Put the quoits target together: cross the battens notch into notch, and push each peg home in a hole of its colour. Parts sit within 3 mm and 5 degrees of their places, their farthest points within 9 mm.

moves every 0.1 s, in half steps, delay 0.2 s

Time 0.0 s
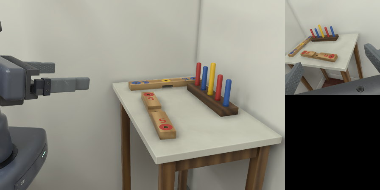C522 R466542378572519566568501426110e404470395

hold
B502501504
B506503515
B511506530
B516509544
B521512556
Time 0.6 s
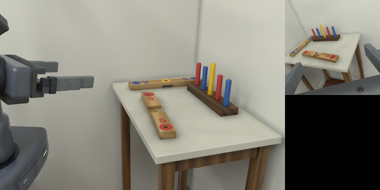C522 R468542381570519569570501428110e405470395

B524514565
B526515571
B526515571
B527515572
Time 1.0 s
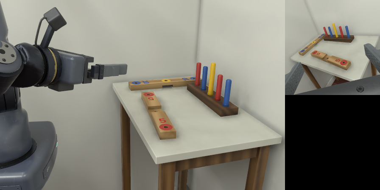C522 R481542400557519580581501442110e415470403

B525514566
B522512560
B517510548
B512507534
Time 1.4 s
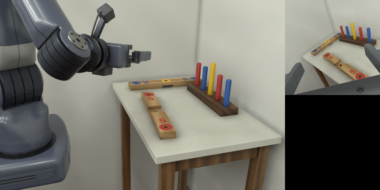C522 R492543428537519591592501462110e429470418

B507504519
hold
hold
hold
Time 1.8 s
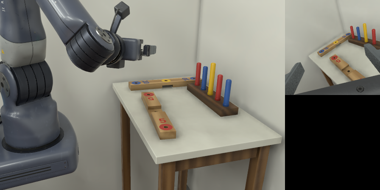C522 R494543437531519593595501468110e431470422

hold
hold
R505506518500504500466
R510514541499508502500
R515522569495510507500
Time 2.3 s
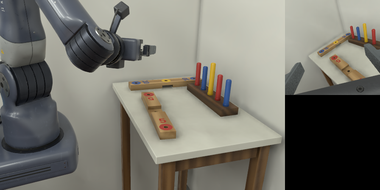C522 R494543438532519593594501467109e431470423

R519530584491512509500
R522532594491516509500
R523534597490518510500
R523536597489518512500
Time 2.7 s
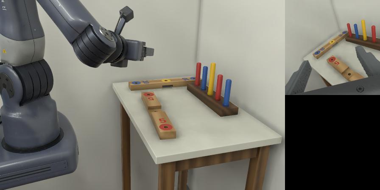C522 R498548453538525589592503460077e427470427

R524536595488520514500
R524536595487522515500
R522534594487522515500
R521536595486520517500
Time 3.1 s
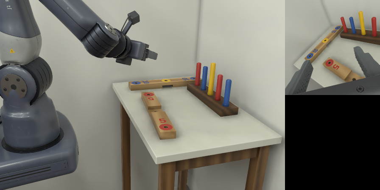C522 R503556474547536581585508447076e421470429

R521536595483518520500
R523538597482520522500
R522536594483522520500
R521536595483522520500
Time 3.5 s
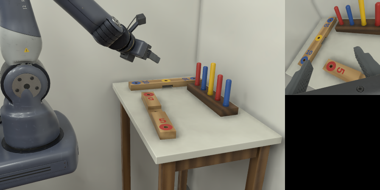C522 R508565498552554566573512433076e429470431

R519536594483522517500
R518532589486524512500
R518526579490522508500
R520526583491522506500
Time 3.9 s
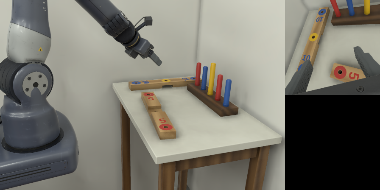C522 R512572516554567551561511421076e438472441

R521530588491524506500
R521532595491524506500
R522530594490520508500
R519534591490518510500
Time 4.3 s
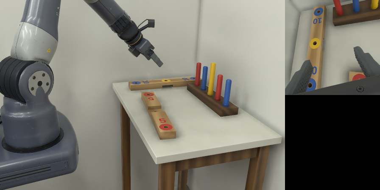C522 R517579535559573536545508411076e446478459

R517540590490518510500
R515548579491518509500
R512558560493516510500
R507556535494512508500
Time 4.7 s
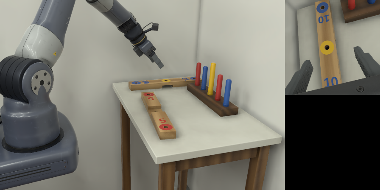C522 R521588555557579521531503405076e452490479

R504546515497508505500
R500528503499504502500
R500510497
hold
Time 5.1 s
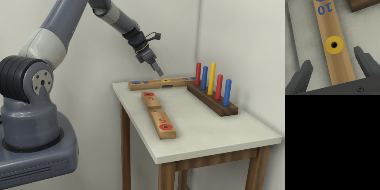C522 R522599562554583513523500403076e457503491

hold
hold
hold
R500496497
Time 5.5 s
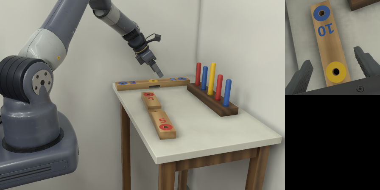C522 R522600562554583513523500403076e457504491

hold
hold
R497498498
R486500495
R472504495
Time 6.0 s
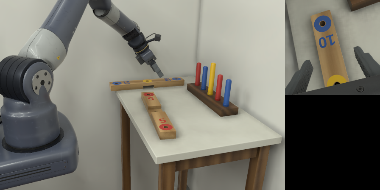C522 R522600562554583513523500403076e457503491

R453512494
R437516492
R428518491
R434516490500502500500
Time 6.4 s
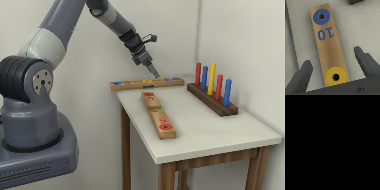C522 R515602561554583513523500403076e453501491

R447514492
R463508494
R481504496
hold
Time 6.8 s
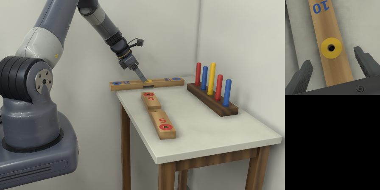C522 R502605560555583513522500403076e447500492

hold
hold
R501516498
R501534498
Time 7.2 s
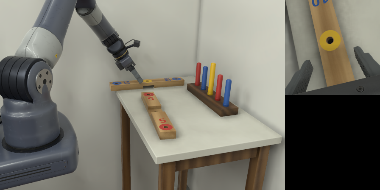C522 R500606560555583513522500403076e447500492

R500544500
R500538500
R500522497
R500508497500500500500
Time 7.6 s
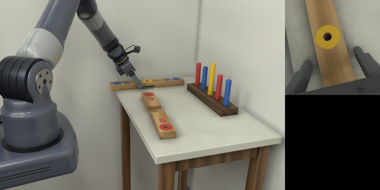C522 R500613560554583512522500403076e448503495

R500508497500500500462
hold
hold
hold
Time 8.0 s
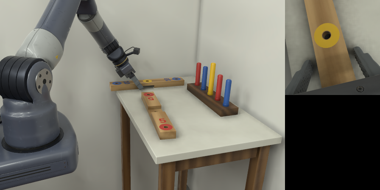C522 R500614560555582512522499403070e448504496

hold
hold
R501502498
R501490498
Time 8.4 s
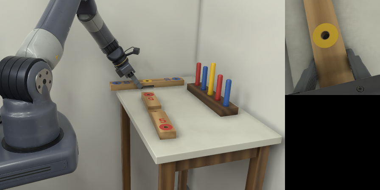C522 R500614560555582512522499403050e448505496

R501470498
R501448498
R500450497
R500472497
hold
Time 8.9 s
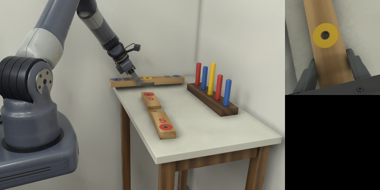C522 R500608560554583512522500403050e447502494

hold
R500482483
R502470462498502499500
R504472435497502500500
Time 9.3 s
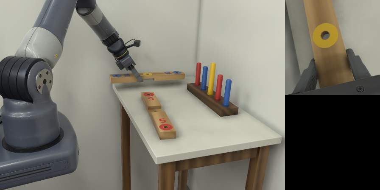C522 R500605559554583512522499403050e447499491

R506484411497502500500
R507492400496502499500
R506496397496502499500
R505498399494504501500
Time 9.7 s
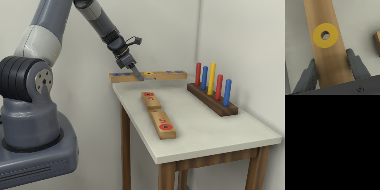C522 R501601547554583510521498402050e447492484

R506498397494504501500
R508500398494502501500
R508498398494502501500
R508498398496504499500
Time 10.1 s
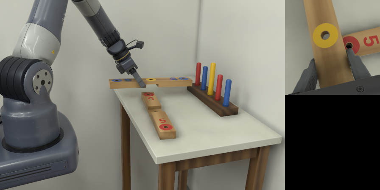C522 R503601525554584506519495402050e447485473

R506500397496504499500
R507502403496502499500
R508506408496502499500
R506512429
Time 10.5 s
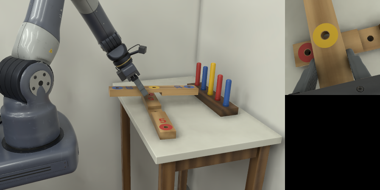C522 R504601503553585502518492402050e447480463

R503512453497502500500
R502508477
hold
hold
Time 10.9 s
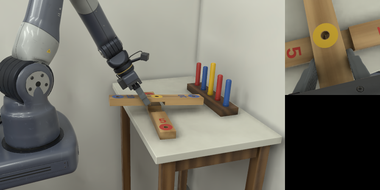C522 R506604488552585500517490402050e449478458

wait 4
R500498500
hold
hold
R501496498
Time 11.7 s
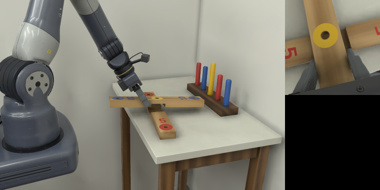C522 R506604487552585499517489402050e450479458

R500496497
R498500489
R499504480
R501504478
R499504480
R498504489500500497500
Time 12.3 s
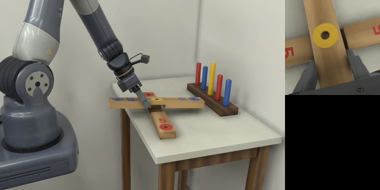C522 R506605485552585500517489402050e450478457

R498506496
R497504498
R497502498
R497504498501500496500
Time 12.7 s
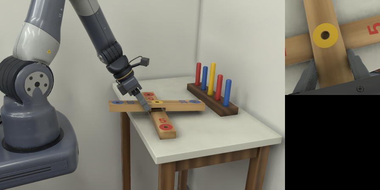C522 R506607483553585499517489402050e451479458

R497508500502500494500
R497510500502500494500
R498510499501500496500
R498508499
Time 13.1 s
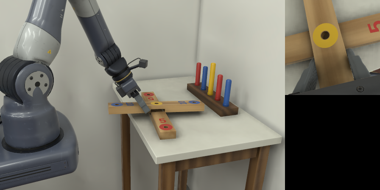C522 R505608483555584500516489402050e452480460

hold
R498502499502500501500
hold
hold
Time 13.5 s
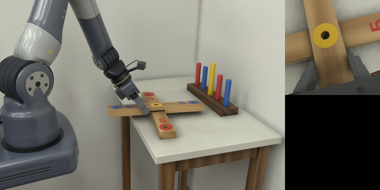C522 R505609483557582499516488402050e453481462

R499502502
R498506503
R498508506
R499508504
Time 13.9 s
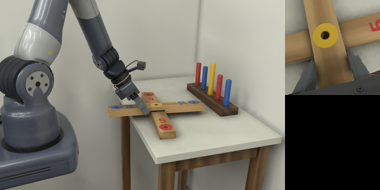C522 R505610483557582500516488402050e453481462

R500510503506498502500
R500512500512498504500
R501516498515498503500
R500516497514500505500
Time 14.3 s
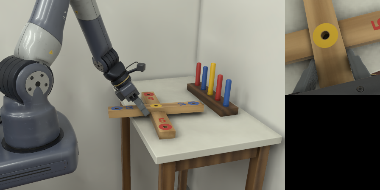C522 R505611484557582501516490402050e454482463

R498516496509500504500
R498514496
hold
hold
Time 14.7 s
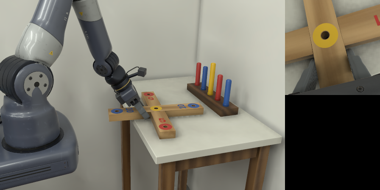C522 R505613484556582509517500401050e457483463

R506504502500508503500
R513500506500516503500
R522498513502522501500
R526498516503524500500
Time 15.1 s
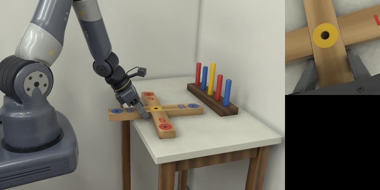C522 R505613484556582508515500401050e457483463

R527498517501526498500
R527498517501528498500
R527498517501528498500
R526498516501526498500
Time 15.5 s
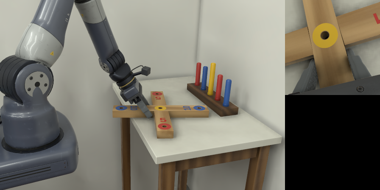C522 R510613487556583498497500400050e457485466

R524498514501522498500
R519498511501516498500
hold
R504498501501498498500
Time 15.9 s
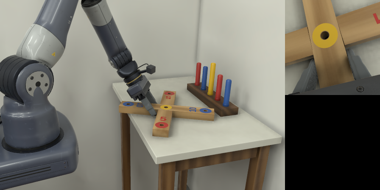C522 R515613491554583486476500403050e460488471

hold
hold
R501498496501496498500
R501498496501494498500
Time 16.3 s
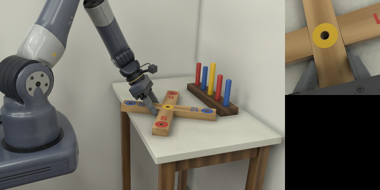C522 R516613491554583486475500403050e460488471

hold
hold
R501498498501500498512
hold
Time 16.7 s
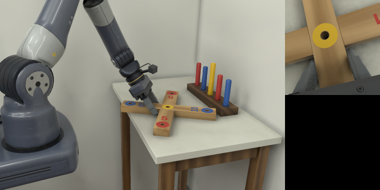C522 R516613491554583487478500403050e460488470

hold
hold
hold
R498492499
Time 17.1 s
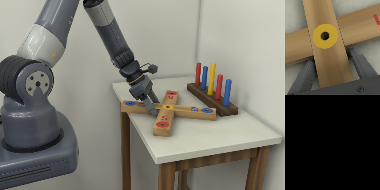C522 R516613491555583488478500403062e460488470

R500480497
R500466497
R500456497500498500482
R498450499500494500500
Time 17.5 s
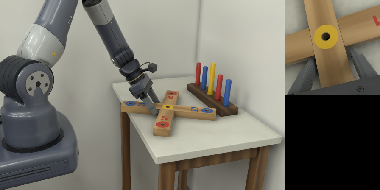C522 R516611491555583488478500403062e459487469

R501450498500490500500
R510458500500484500500
R519468501501482498500
R530474502500480497500
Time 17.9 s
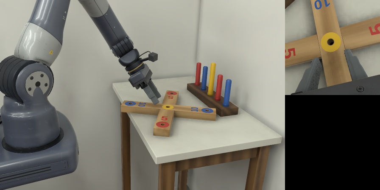C522 R516601491555583490482500402044e453481462

R542476503501480496500
R548480502501482496500
R550482501502484494500
R550482501501484491500
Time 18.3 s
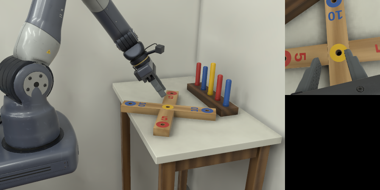C522 R524595491558582499498501400044e453479456

R550484501502482487500
R551484504504480483500
R551482504506478485500
R545482505508476489500
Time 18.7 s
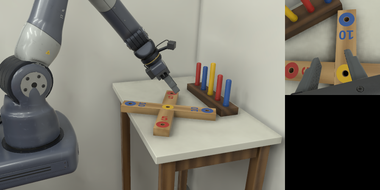C522 R534592492562578507509501400044e456480454

R543484505510476490500
R540486506510476492500
R541486504505476496500
R542486503503478500500
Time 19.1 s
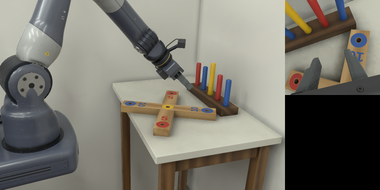C522 R544589493567571522526505404044e460480452

R547484503502476501500
R548482505500474503500
R547484503495476507500
R540488502492480511500
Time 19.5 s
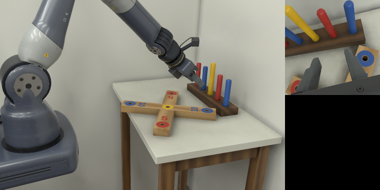C522 R553586494562570536543508410044e465482448

R540490499489484509500
R544490497485486507500
R547488496487488505500
R548486497489490502500
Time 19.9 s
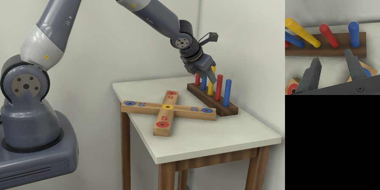C522 R563584495551576541556507417044e472485447

R547488499493490500500
R546490501496488499500
R546492501498484499500
R540496502500482497500
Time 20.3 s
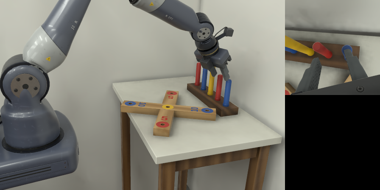C522 R574582494546580538562501422044e478490448

R527502500501486498500
R512504501501490498500
R503502500
hold
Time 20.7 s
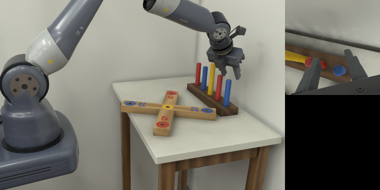C522 R582582495541581542571500430044e485495447

hold
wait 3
R496498499
hold
hold
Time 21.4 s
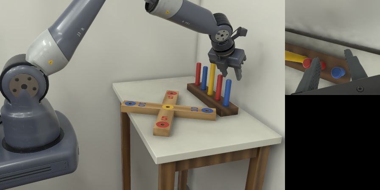C522 R583582495541580543573500431044e486496447

R498500499
R495514494
R491530491499502502500
R491544491
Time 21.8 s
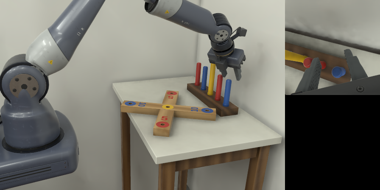C522 R582583495541580543573500431044e486496447

R493552495500500500486
R498546496500500500500
R500534497
R498516499
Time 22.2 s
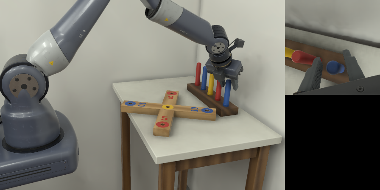C522 R581593494541581543572500431034e488498448

hold
hold
R498498499500500500479
hold
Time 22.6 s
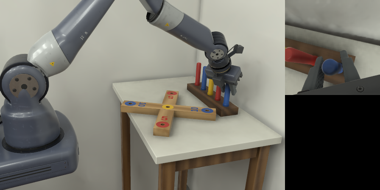C522 R581596493541581542572500431030e490500448

hold
hold
R498496499
R498484499
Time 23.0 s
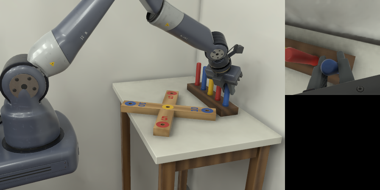C522 R581596493541581542572500431019e490500448

R498468499
R498450499
R498444499
R498462499
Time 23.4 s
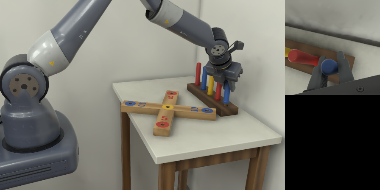C522 R581592493541581542572500430018e488499448

hold
R498498499
hold
R497498498
R489496492
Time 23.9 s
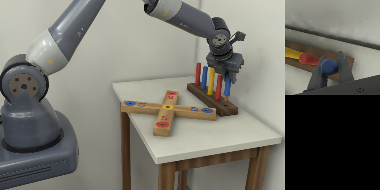C522 R581586493541581542572500431018e486496447

R474494484
R455494473
R441496466
R436500465
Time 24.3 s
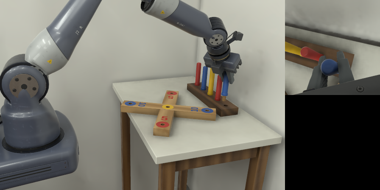C522 R577585491541581542572500430018e484494446

R440506467
R457514477500502500500
R476516486
R490512493
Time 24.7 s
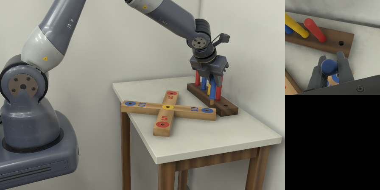C522 R565586484541581542572500430018e476487442

hold
R498500499
hold
hold
R496502499
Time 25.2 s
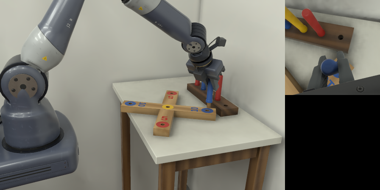C522 R563588483541581542571500430018e475486442

R493508500
R494512498
R498514499
R498520499
R498524499
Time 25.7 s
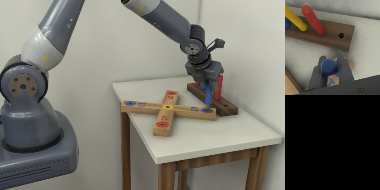C522 R562590483541581542571500430018e475487442

R498528499
R498536499
R498536499
R498532499
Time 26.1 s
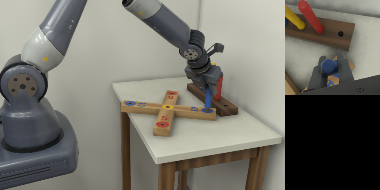C522 R562593483542580542571500430018e477488443

R498524499
hold
hold
R498510499499500502510
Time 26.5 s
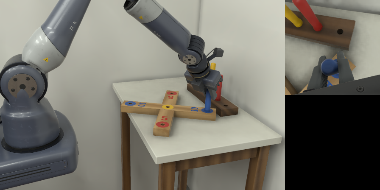C522 R562596483542580543571500430019e479489443

R498502499
hold
R497490500500498500516
R498480503500496500500
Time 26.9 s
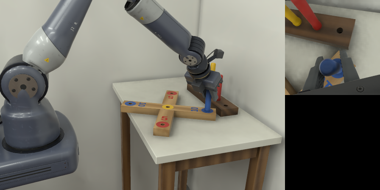C522 R562597483541581542571500430028e479490443

R501462508500494500500
R507446529500488500500
R512438552500482500500
R518444571498478499500
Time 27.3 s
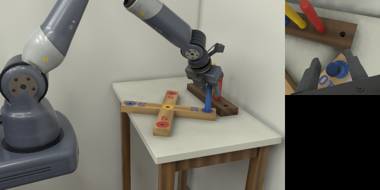C522 R562592485540581544574500432044e478488443

R521454581500478500500
R522462587499480502500
R520464587500480500500
R521468585500482500500
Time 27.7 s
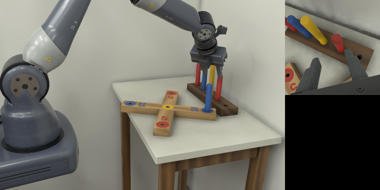C522 R567581501532581549583500445044e478489447

R520472580500484500500
R515486559500486500500
R507498535501490498500
R504502515503494500500
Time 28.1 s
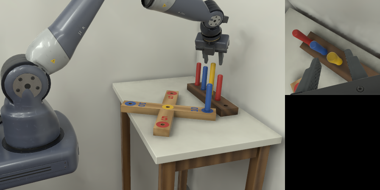C522 R571575519525582551590500456044e483496455

hold
R500498497
hold
R498500499
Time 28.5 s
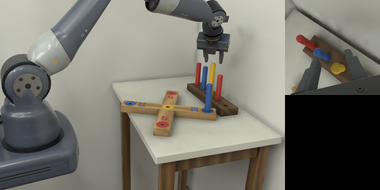C522 R572575522523582553592500460044e486500457

R500514497
R499530494498502499486
R499542494
R500548497
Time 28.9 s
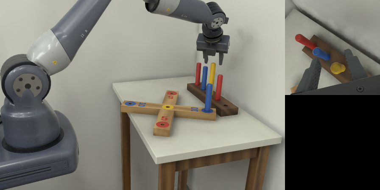C522 R572579522524582553591500459040e486500457

R500544497
R500532497
R500516497
hold
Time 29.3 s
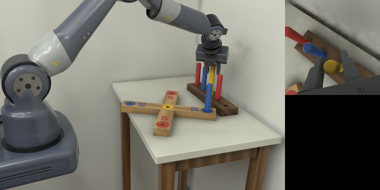C522 R572588522524582552591500459030e488503459

R498498499
R498498499500500500479
hold
hold
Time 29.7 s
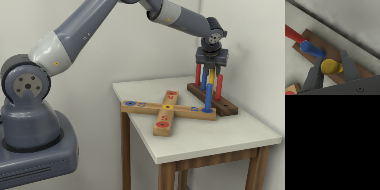C522 R572589522524582552591500459030e489504459

hold
R497496498
R497484498
R498468499
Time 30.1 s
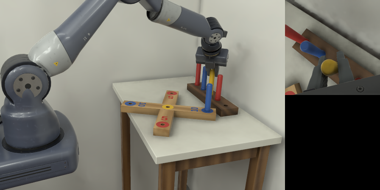C522 R572589522524582552591500459018e489504459

R498452499
R498446499
R500460497
hold
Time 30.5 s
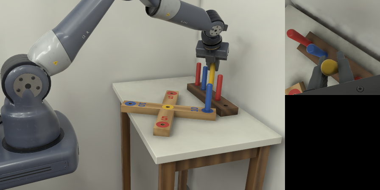C522 R572580522524582552591500459018e486501458

hold
hold
R481496489
R461494475
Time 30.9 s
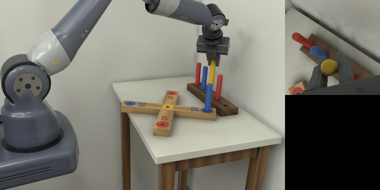C522 R572578522524582552591500459018e486500457

R438492459
R420496446500498500500
R412498441
R410500440
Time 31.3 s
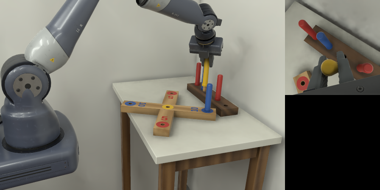C522 R560577514524582553591499459018e477490452

R410500440
R412500441
R411502442
R416506446
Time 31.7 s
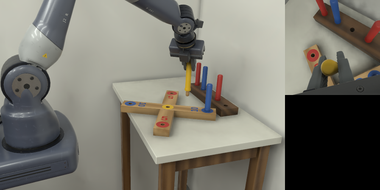C522 R544577503524582553591499460018e466482446

R437514458
R461520472499498502500
R484514489
hold
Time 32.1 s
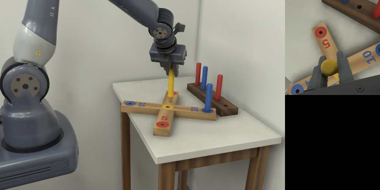C522 R528580493524582553592499460018e454476440

hold
hold
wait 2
R501500498501500498500
hold
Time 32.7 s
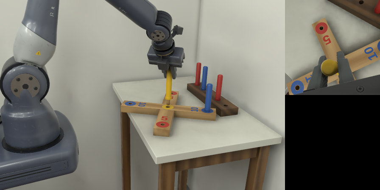C522 R527581492523582553592500460018e454476439

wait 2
R498500499
R496504499
R496510499
R498514499
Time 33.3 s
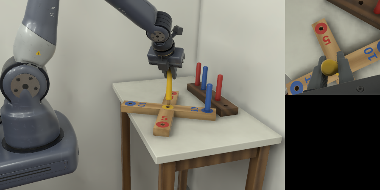C522 R527581492523582553592499460018e454476439

R501520498
R500526497
R498528499
R498532499
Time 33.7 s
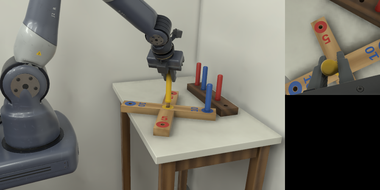C522 R527585492523582553592499460018e457477440

R500534500
R500528500
R500518500
hold
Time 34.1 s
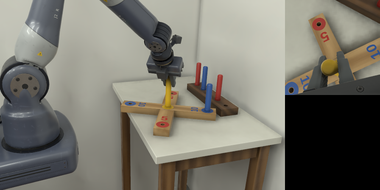C522 R527589492524581553592499460019e460478441

hold
R498510499499500502510
R498502499499500502511
R502494501
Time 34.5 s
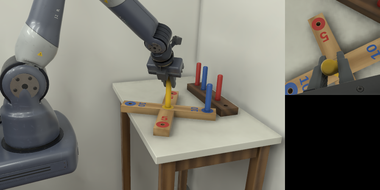C522 R526590492523582553592500460022e460478441

R500490500500500500515
R501478506500498500500
R507464517500496500500
R519464545500492500500
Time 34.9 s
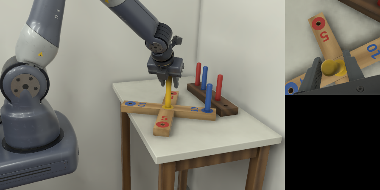C522 R527588492523582553592500460042e459478441

R531472573500490500500
R545482585500488500500
R555490585500486500500
R567494579500486500500
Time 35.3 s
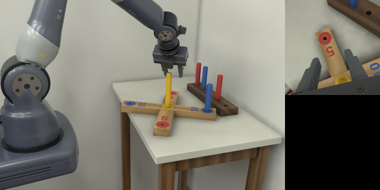C522 R532582504520582554594500466044e460478444

R575494575500486500500
R579494568501488498500
R581494562501490498500
R581494559500492500500
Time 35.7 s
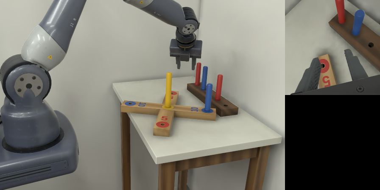C522 R547581521513582555597500476044e472487454

R579498558500492500500
R559506541503492500500
R538512526503494500500
R518506510
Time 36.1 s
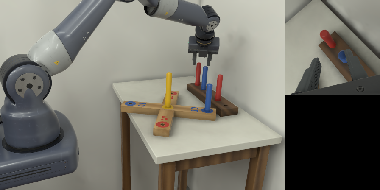C522 R565582535509583556599501484044e489507463

hold
R500496497501500498500
hold
R500500500
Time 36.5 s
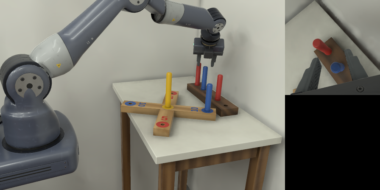C522 R568583536508582556599500485044e491510465

R498514499501500498500
R500530497
R500542497
R500548497501500498486
R498544499
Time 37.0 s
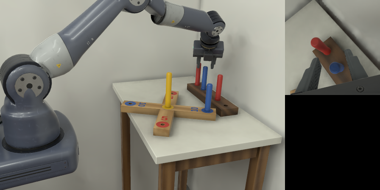C522 R568586536509582556599500485044e491511465

R500532497
R498516499
hold
hold
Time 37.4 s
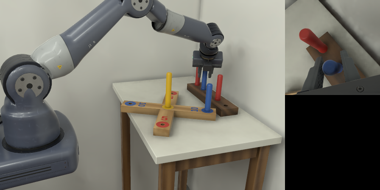C522 R568595536509582557599499485030e493514466

R500498497500500500479
hold
hold
R498498499
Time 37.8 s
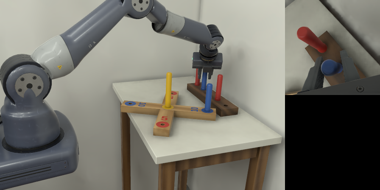C522 R568596536509582557599499485021e493514466

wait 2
R498496499
R498484499
R498468499
R498450499
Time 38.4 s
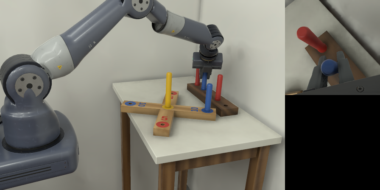C522 R568596536509582557599499485018e493514466

R498444499
R498460496
hold
hold
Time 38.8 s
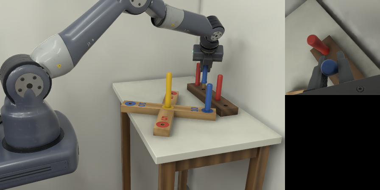C522 R568586536509582557599499485018e491510465

hold
R482496490500502500500
R462494481
R437492471500502500500
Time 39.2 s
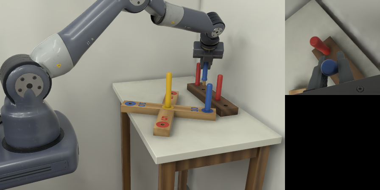C522 R567586536509582557599499485018e491510465

R420496461500504500500
R411496457500504500500
R410498454499504502500
R410500454499506502500
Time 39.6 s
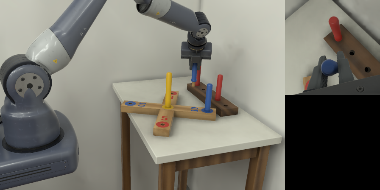C522 R551585528511581557598499482018e479495459

R407498454499506502500
R407498454499506502500
R406500453500506500500
R407500454500506500500
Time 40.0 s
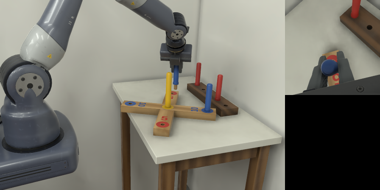C522 R531584519514582556597499477018e465483452

R409498456499506502500
R409498456499506502500
R409500456500504500500
R410504454500504500500
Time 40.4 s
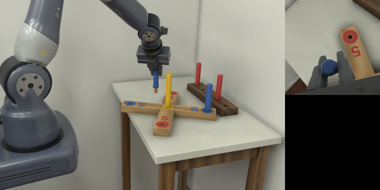C522 R514584511516582555596499473018e455477447

R419508458499504502500
R439514469499504502500
R462518481
R482514490
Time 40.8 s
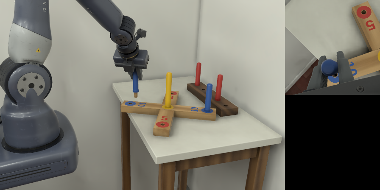C522 R494586501518582554595499469018e440472439

hold
hold
hold
R500504500
R500510500
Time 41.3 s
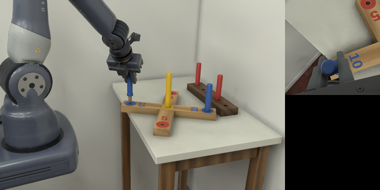C522 R492588500518582554595500469018e439472439

R500514500
R500516500
R500520500
R500524500
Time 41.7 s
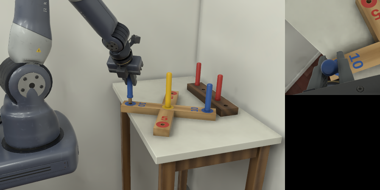C522 R492591500518582554595500469018e442472441

R498530499
R498534499
R500532497
R500526497
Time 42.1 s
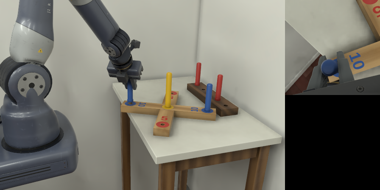C522 R492595500518582555595499469018e446474444

R500520497
hold
hold
hold
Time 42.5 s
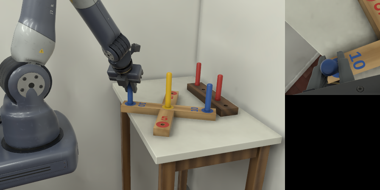C522 R492597500518581555595500469019e448474445

R498508499497500500510
R498502499
hold
hold
hold
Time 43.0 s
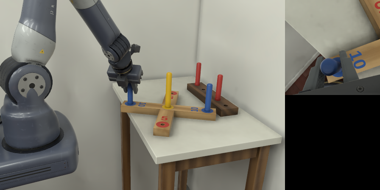C522 R492597500518582554595500469029e448475445

R500494500500500500515
R500478500
R502460501501502498500
R506456512
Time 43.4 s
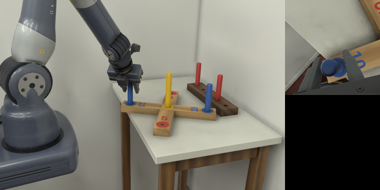C522 R492596500518582554595500469042e448474445

R515460530
R535472554502502501500
R554482570502504501500
R571488572502504501500
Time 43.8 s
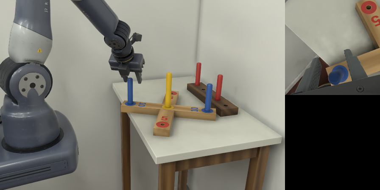C522 R496587507519582554595499468044e443473443

R582488565
R589488558503504500500
R593488556
R591488552501504498500
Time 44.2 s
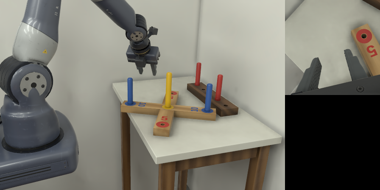C522 R513585522520581554594500465044e454478452

R592486550
R593486548503504500500
R593488548
R592488550503504500500
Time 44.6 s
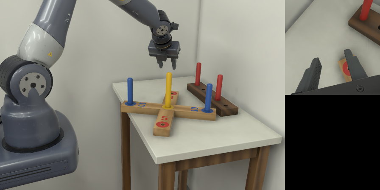C522 R531583532522581554593500463044e462483458

R594488551
R592488550
R585492545502502497500
R568500536
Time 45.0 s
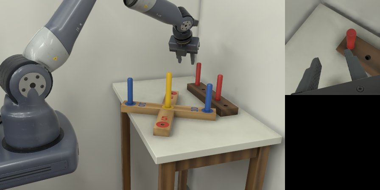C522 R551581543522581554592501461044e475494465

R543508523501502498500
R520506509
hold
hold
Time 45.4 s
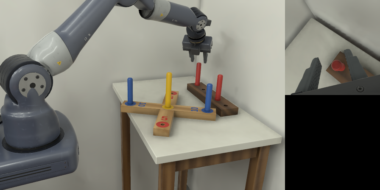C522 R564582550524581554592500460044e484507471

hold
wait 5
R498512499502502501500
R500528500
R500544500
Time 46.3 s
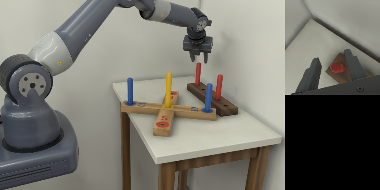C522 R565582550524580554592500460044e485507471

R501548498501500498486
R500546497
R500532497
R498516499
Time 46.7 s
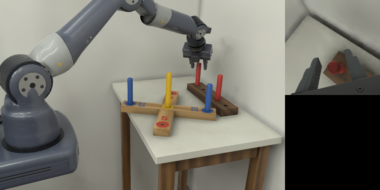C522 R565591550524580555591500459043e486511473

hold
hold
R500498497500500500479
hold
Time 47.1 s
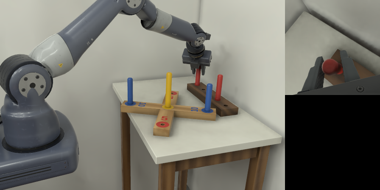C522 R565596550524580555591500459030e487513473

hold
hold
R498494499
R498482499
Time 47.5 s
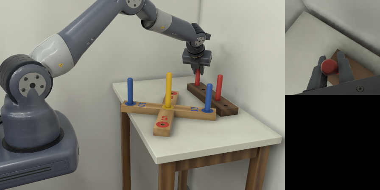C522 R565596550524580555591500459019e487513473

R500468497
R498452496
R500444497
R498460499
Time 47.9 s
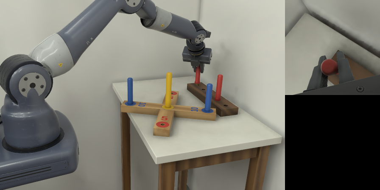C522 R565593550524580555591500459018e487511473

hold
hold
hold
R485496487
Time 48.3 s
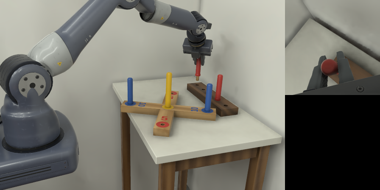C522 R565585550524580555591500459018e485508472

R468494473
R448492456
R433496446
R423498439
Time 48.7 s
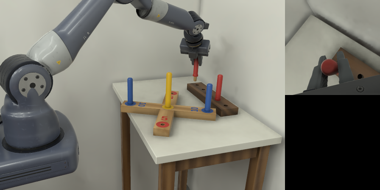C522 R560585547525580555591500459018e483505470

R422500438
R423502439
R430506443499498502500
R449514457
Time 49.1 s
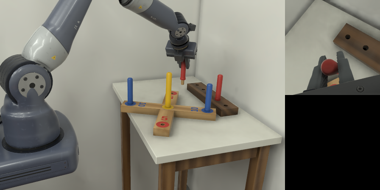C522 R544585534525580555591500459018e473492462

R470518474
R485512487
hold
hold
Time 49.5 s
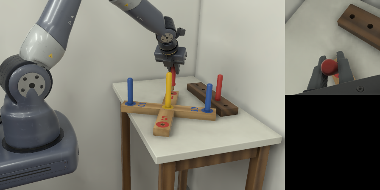C522 R534588526524580555592500460018e467486458

hold
R500504497
R500510497
R501514498
R500516500
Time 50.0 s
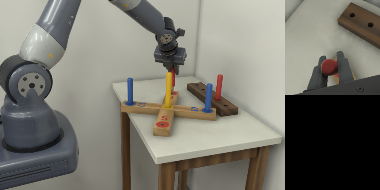C522 R534588526524580555592500460018e467486458

R498518499
R498524499
R500530497
R500536497
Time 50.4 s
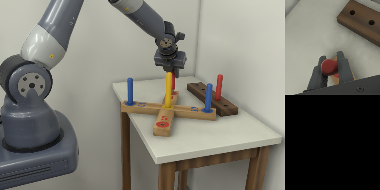C522 R535592527524580555592500460018e468487459

R498538499
R498534499
R498526499
hold
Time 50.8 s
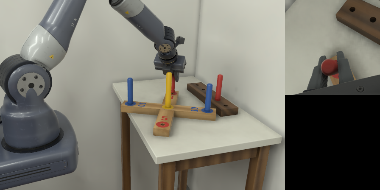C522 R535596526524580556592500460018e471489460

hold
R498512499499500502510
R498504499499500502511
R498502499
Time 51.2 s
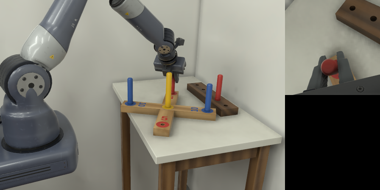C522 R535596526524579556592500460018e471489460

hold
R500496497
R500494497500500500515
R500482497
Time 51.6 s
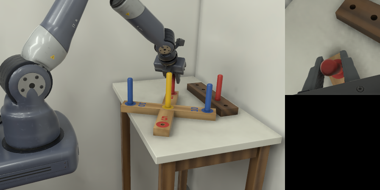C522 R535597526524580555592501460029e471489460

R501464498500502500500
R503438500500504500500
R508420503500506500500
R518428505498510499500
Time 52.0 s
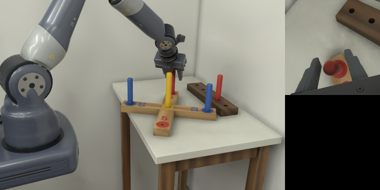C522 R535589527524580555591501459044e467486458

R531446507497512500500
R549474500499514502500
R565494487499514502500
R580502470499514502500
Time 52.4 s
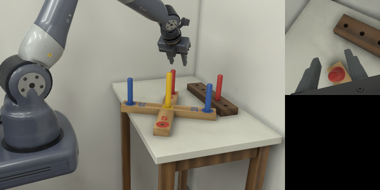C522 R540578528528581552588500452044e464484456

R584504457500512500500
R587504446498510499500
R582504443498508499500
R579506443500508500500
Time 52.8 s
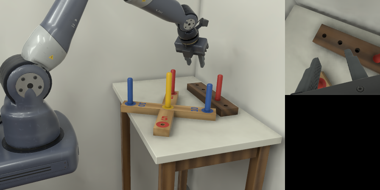C522 R560579519532582548582500443044e475490456

R573508449500510500500
R555514460498508499500
R532516476498506499500
R514510488
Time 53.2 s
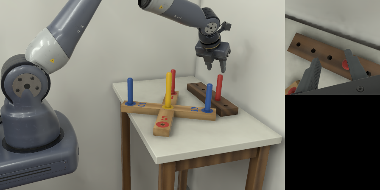C522 R574581510535582545579500439044e482495453

R503502495500502500500
hold
hold
R498514499
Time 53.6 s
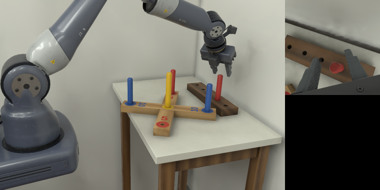C522 R577583507536582544578500437044e485497453

R496530499500500500486
R496542499
R498548499
R498544499
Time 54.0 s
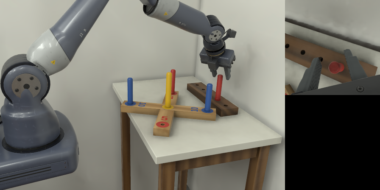C522 R577589508536582544578500437034e487499454

R498532499
R498516499
hold
hold
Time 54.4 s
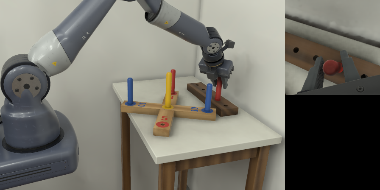C522 R577596508536582544578500437030e489502455

R498496499500500500479
hold
hold
hold
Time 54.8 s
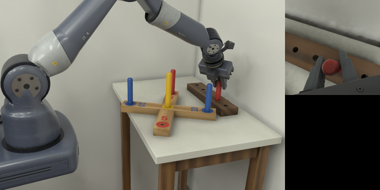C522 R577596508536582544578500437019e489502455

R498496499
R498484499
R498468499
R498452499
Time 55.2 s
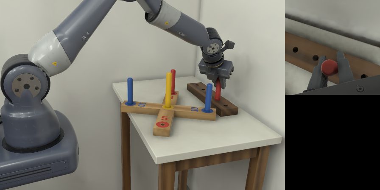C522 R577596508536582544578500437018e489502455

R498446499
R498462499
hold
hold
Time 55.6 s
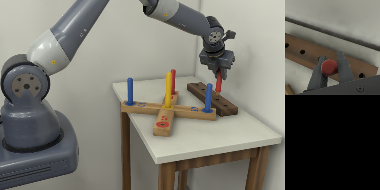C522 R577586508536582544578500437018e486499454

hold
R482496487
R462494474500502500500
R437492458500504500500
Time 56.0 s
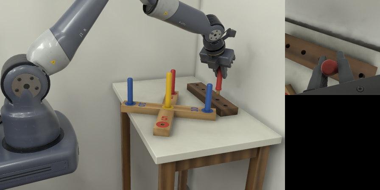C522 R577586508535582544578500437018e486498453

R421496449500506500500
R411498442500506500500
R412500441500506500500
R412500438500506500500
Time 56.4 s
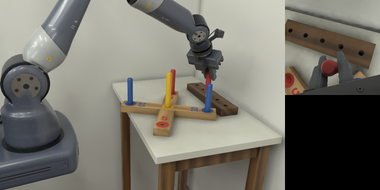C522 R562585498538582543576500434018e477489449

R414498437499506502500
R418500433499506502500
R421500428499508502500
R426500421500508500500
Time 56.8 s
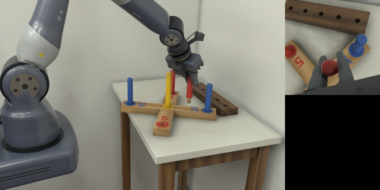C522 R544585485539582541572500431018e463479442

R433500418500508500500
R438504415499506502500
R446508420499504502500
R459516440500504500500
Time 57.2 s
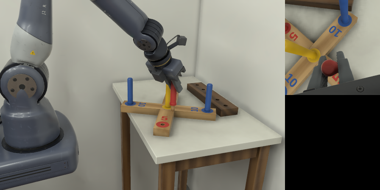C522 R528585468542582539568500427018e449473434

R474520460500504500500
R489514480
hold
hold
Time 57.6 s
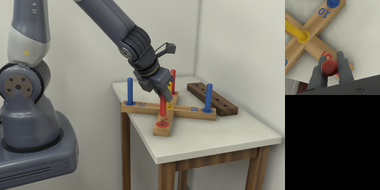C522 R520588456543582538566500425018e444472430

hold
R500500500
hold
R499502502
R500506503
R502512501
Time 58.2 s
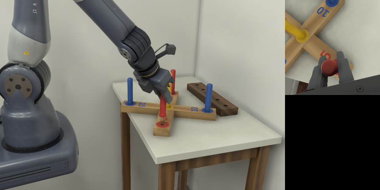C522 R520588457543582538566500425018e444472430

R502516501
R500520500
R498524499
R498528499
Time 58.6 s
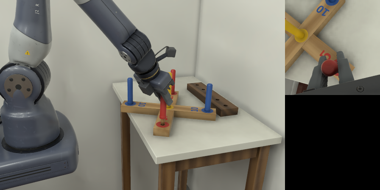C522 R520591457543582538566500425018e448473431

R500534500
R500534500
R500528500
R498520499
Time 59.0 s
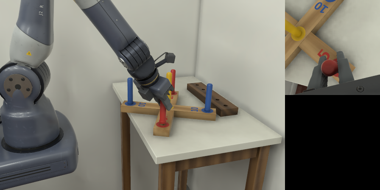C522 R520595457543582538566500425018e452474431

hold
hold
hold
R498510499498502503510
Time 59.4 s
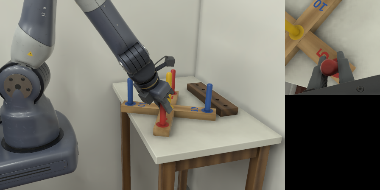C522 R520597457543582538566500425019e454475431

R500504500
R503496500
R500492497500500500532
R496482495
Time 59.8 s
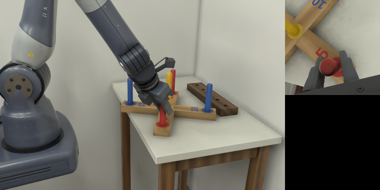C522 R520598457542583537566500425028e454475431

R493466493
R483448486
R473434479
R466428471
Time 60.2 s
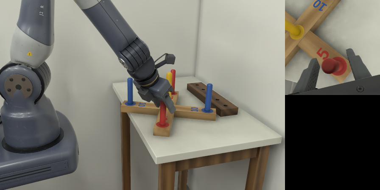C522 R519592456542583537566500425059e445472430

R464426467
R465430470
R468436473
R474448477
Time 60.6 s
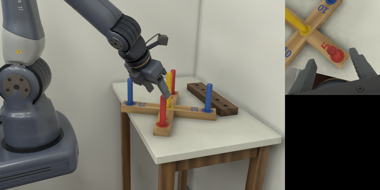C522 R513578450543582537566500425060e428470428

R484466484
R493482493
hold
hold
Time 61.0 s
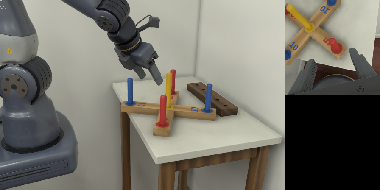C522 R507567446543583537565500424060e413471429

hold
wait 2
R503502500
hold
R502500501
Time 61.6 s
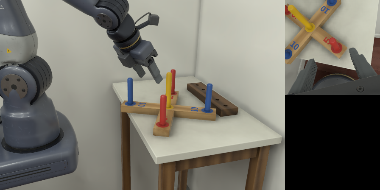C522 R507566446542583537566500425060e412471429

hold
hold
hold
hold
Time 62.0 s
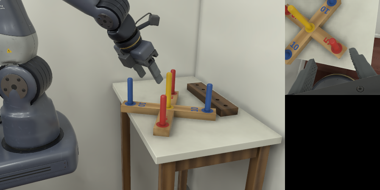C522 R507567446542583537566500425060e412471429

hold
hold
hold
hold
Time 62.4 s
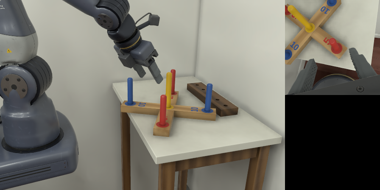C522 R507567446542583537566500425060e412471429

hold
hold
hold
hold
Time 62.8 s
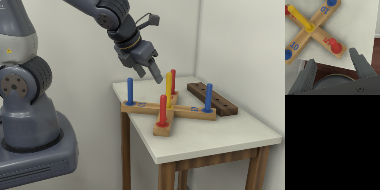C522 R507567446542583537566500425060e412471429

done
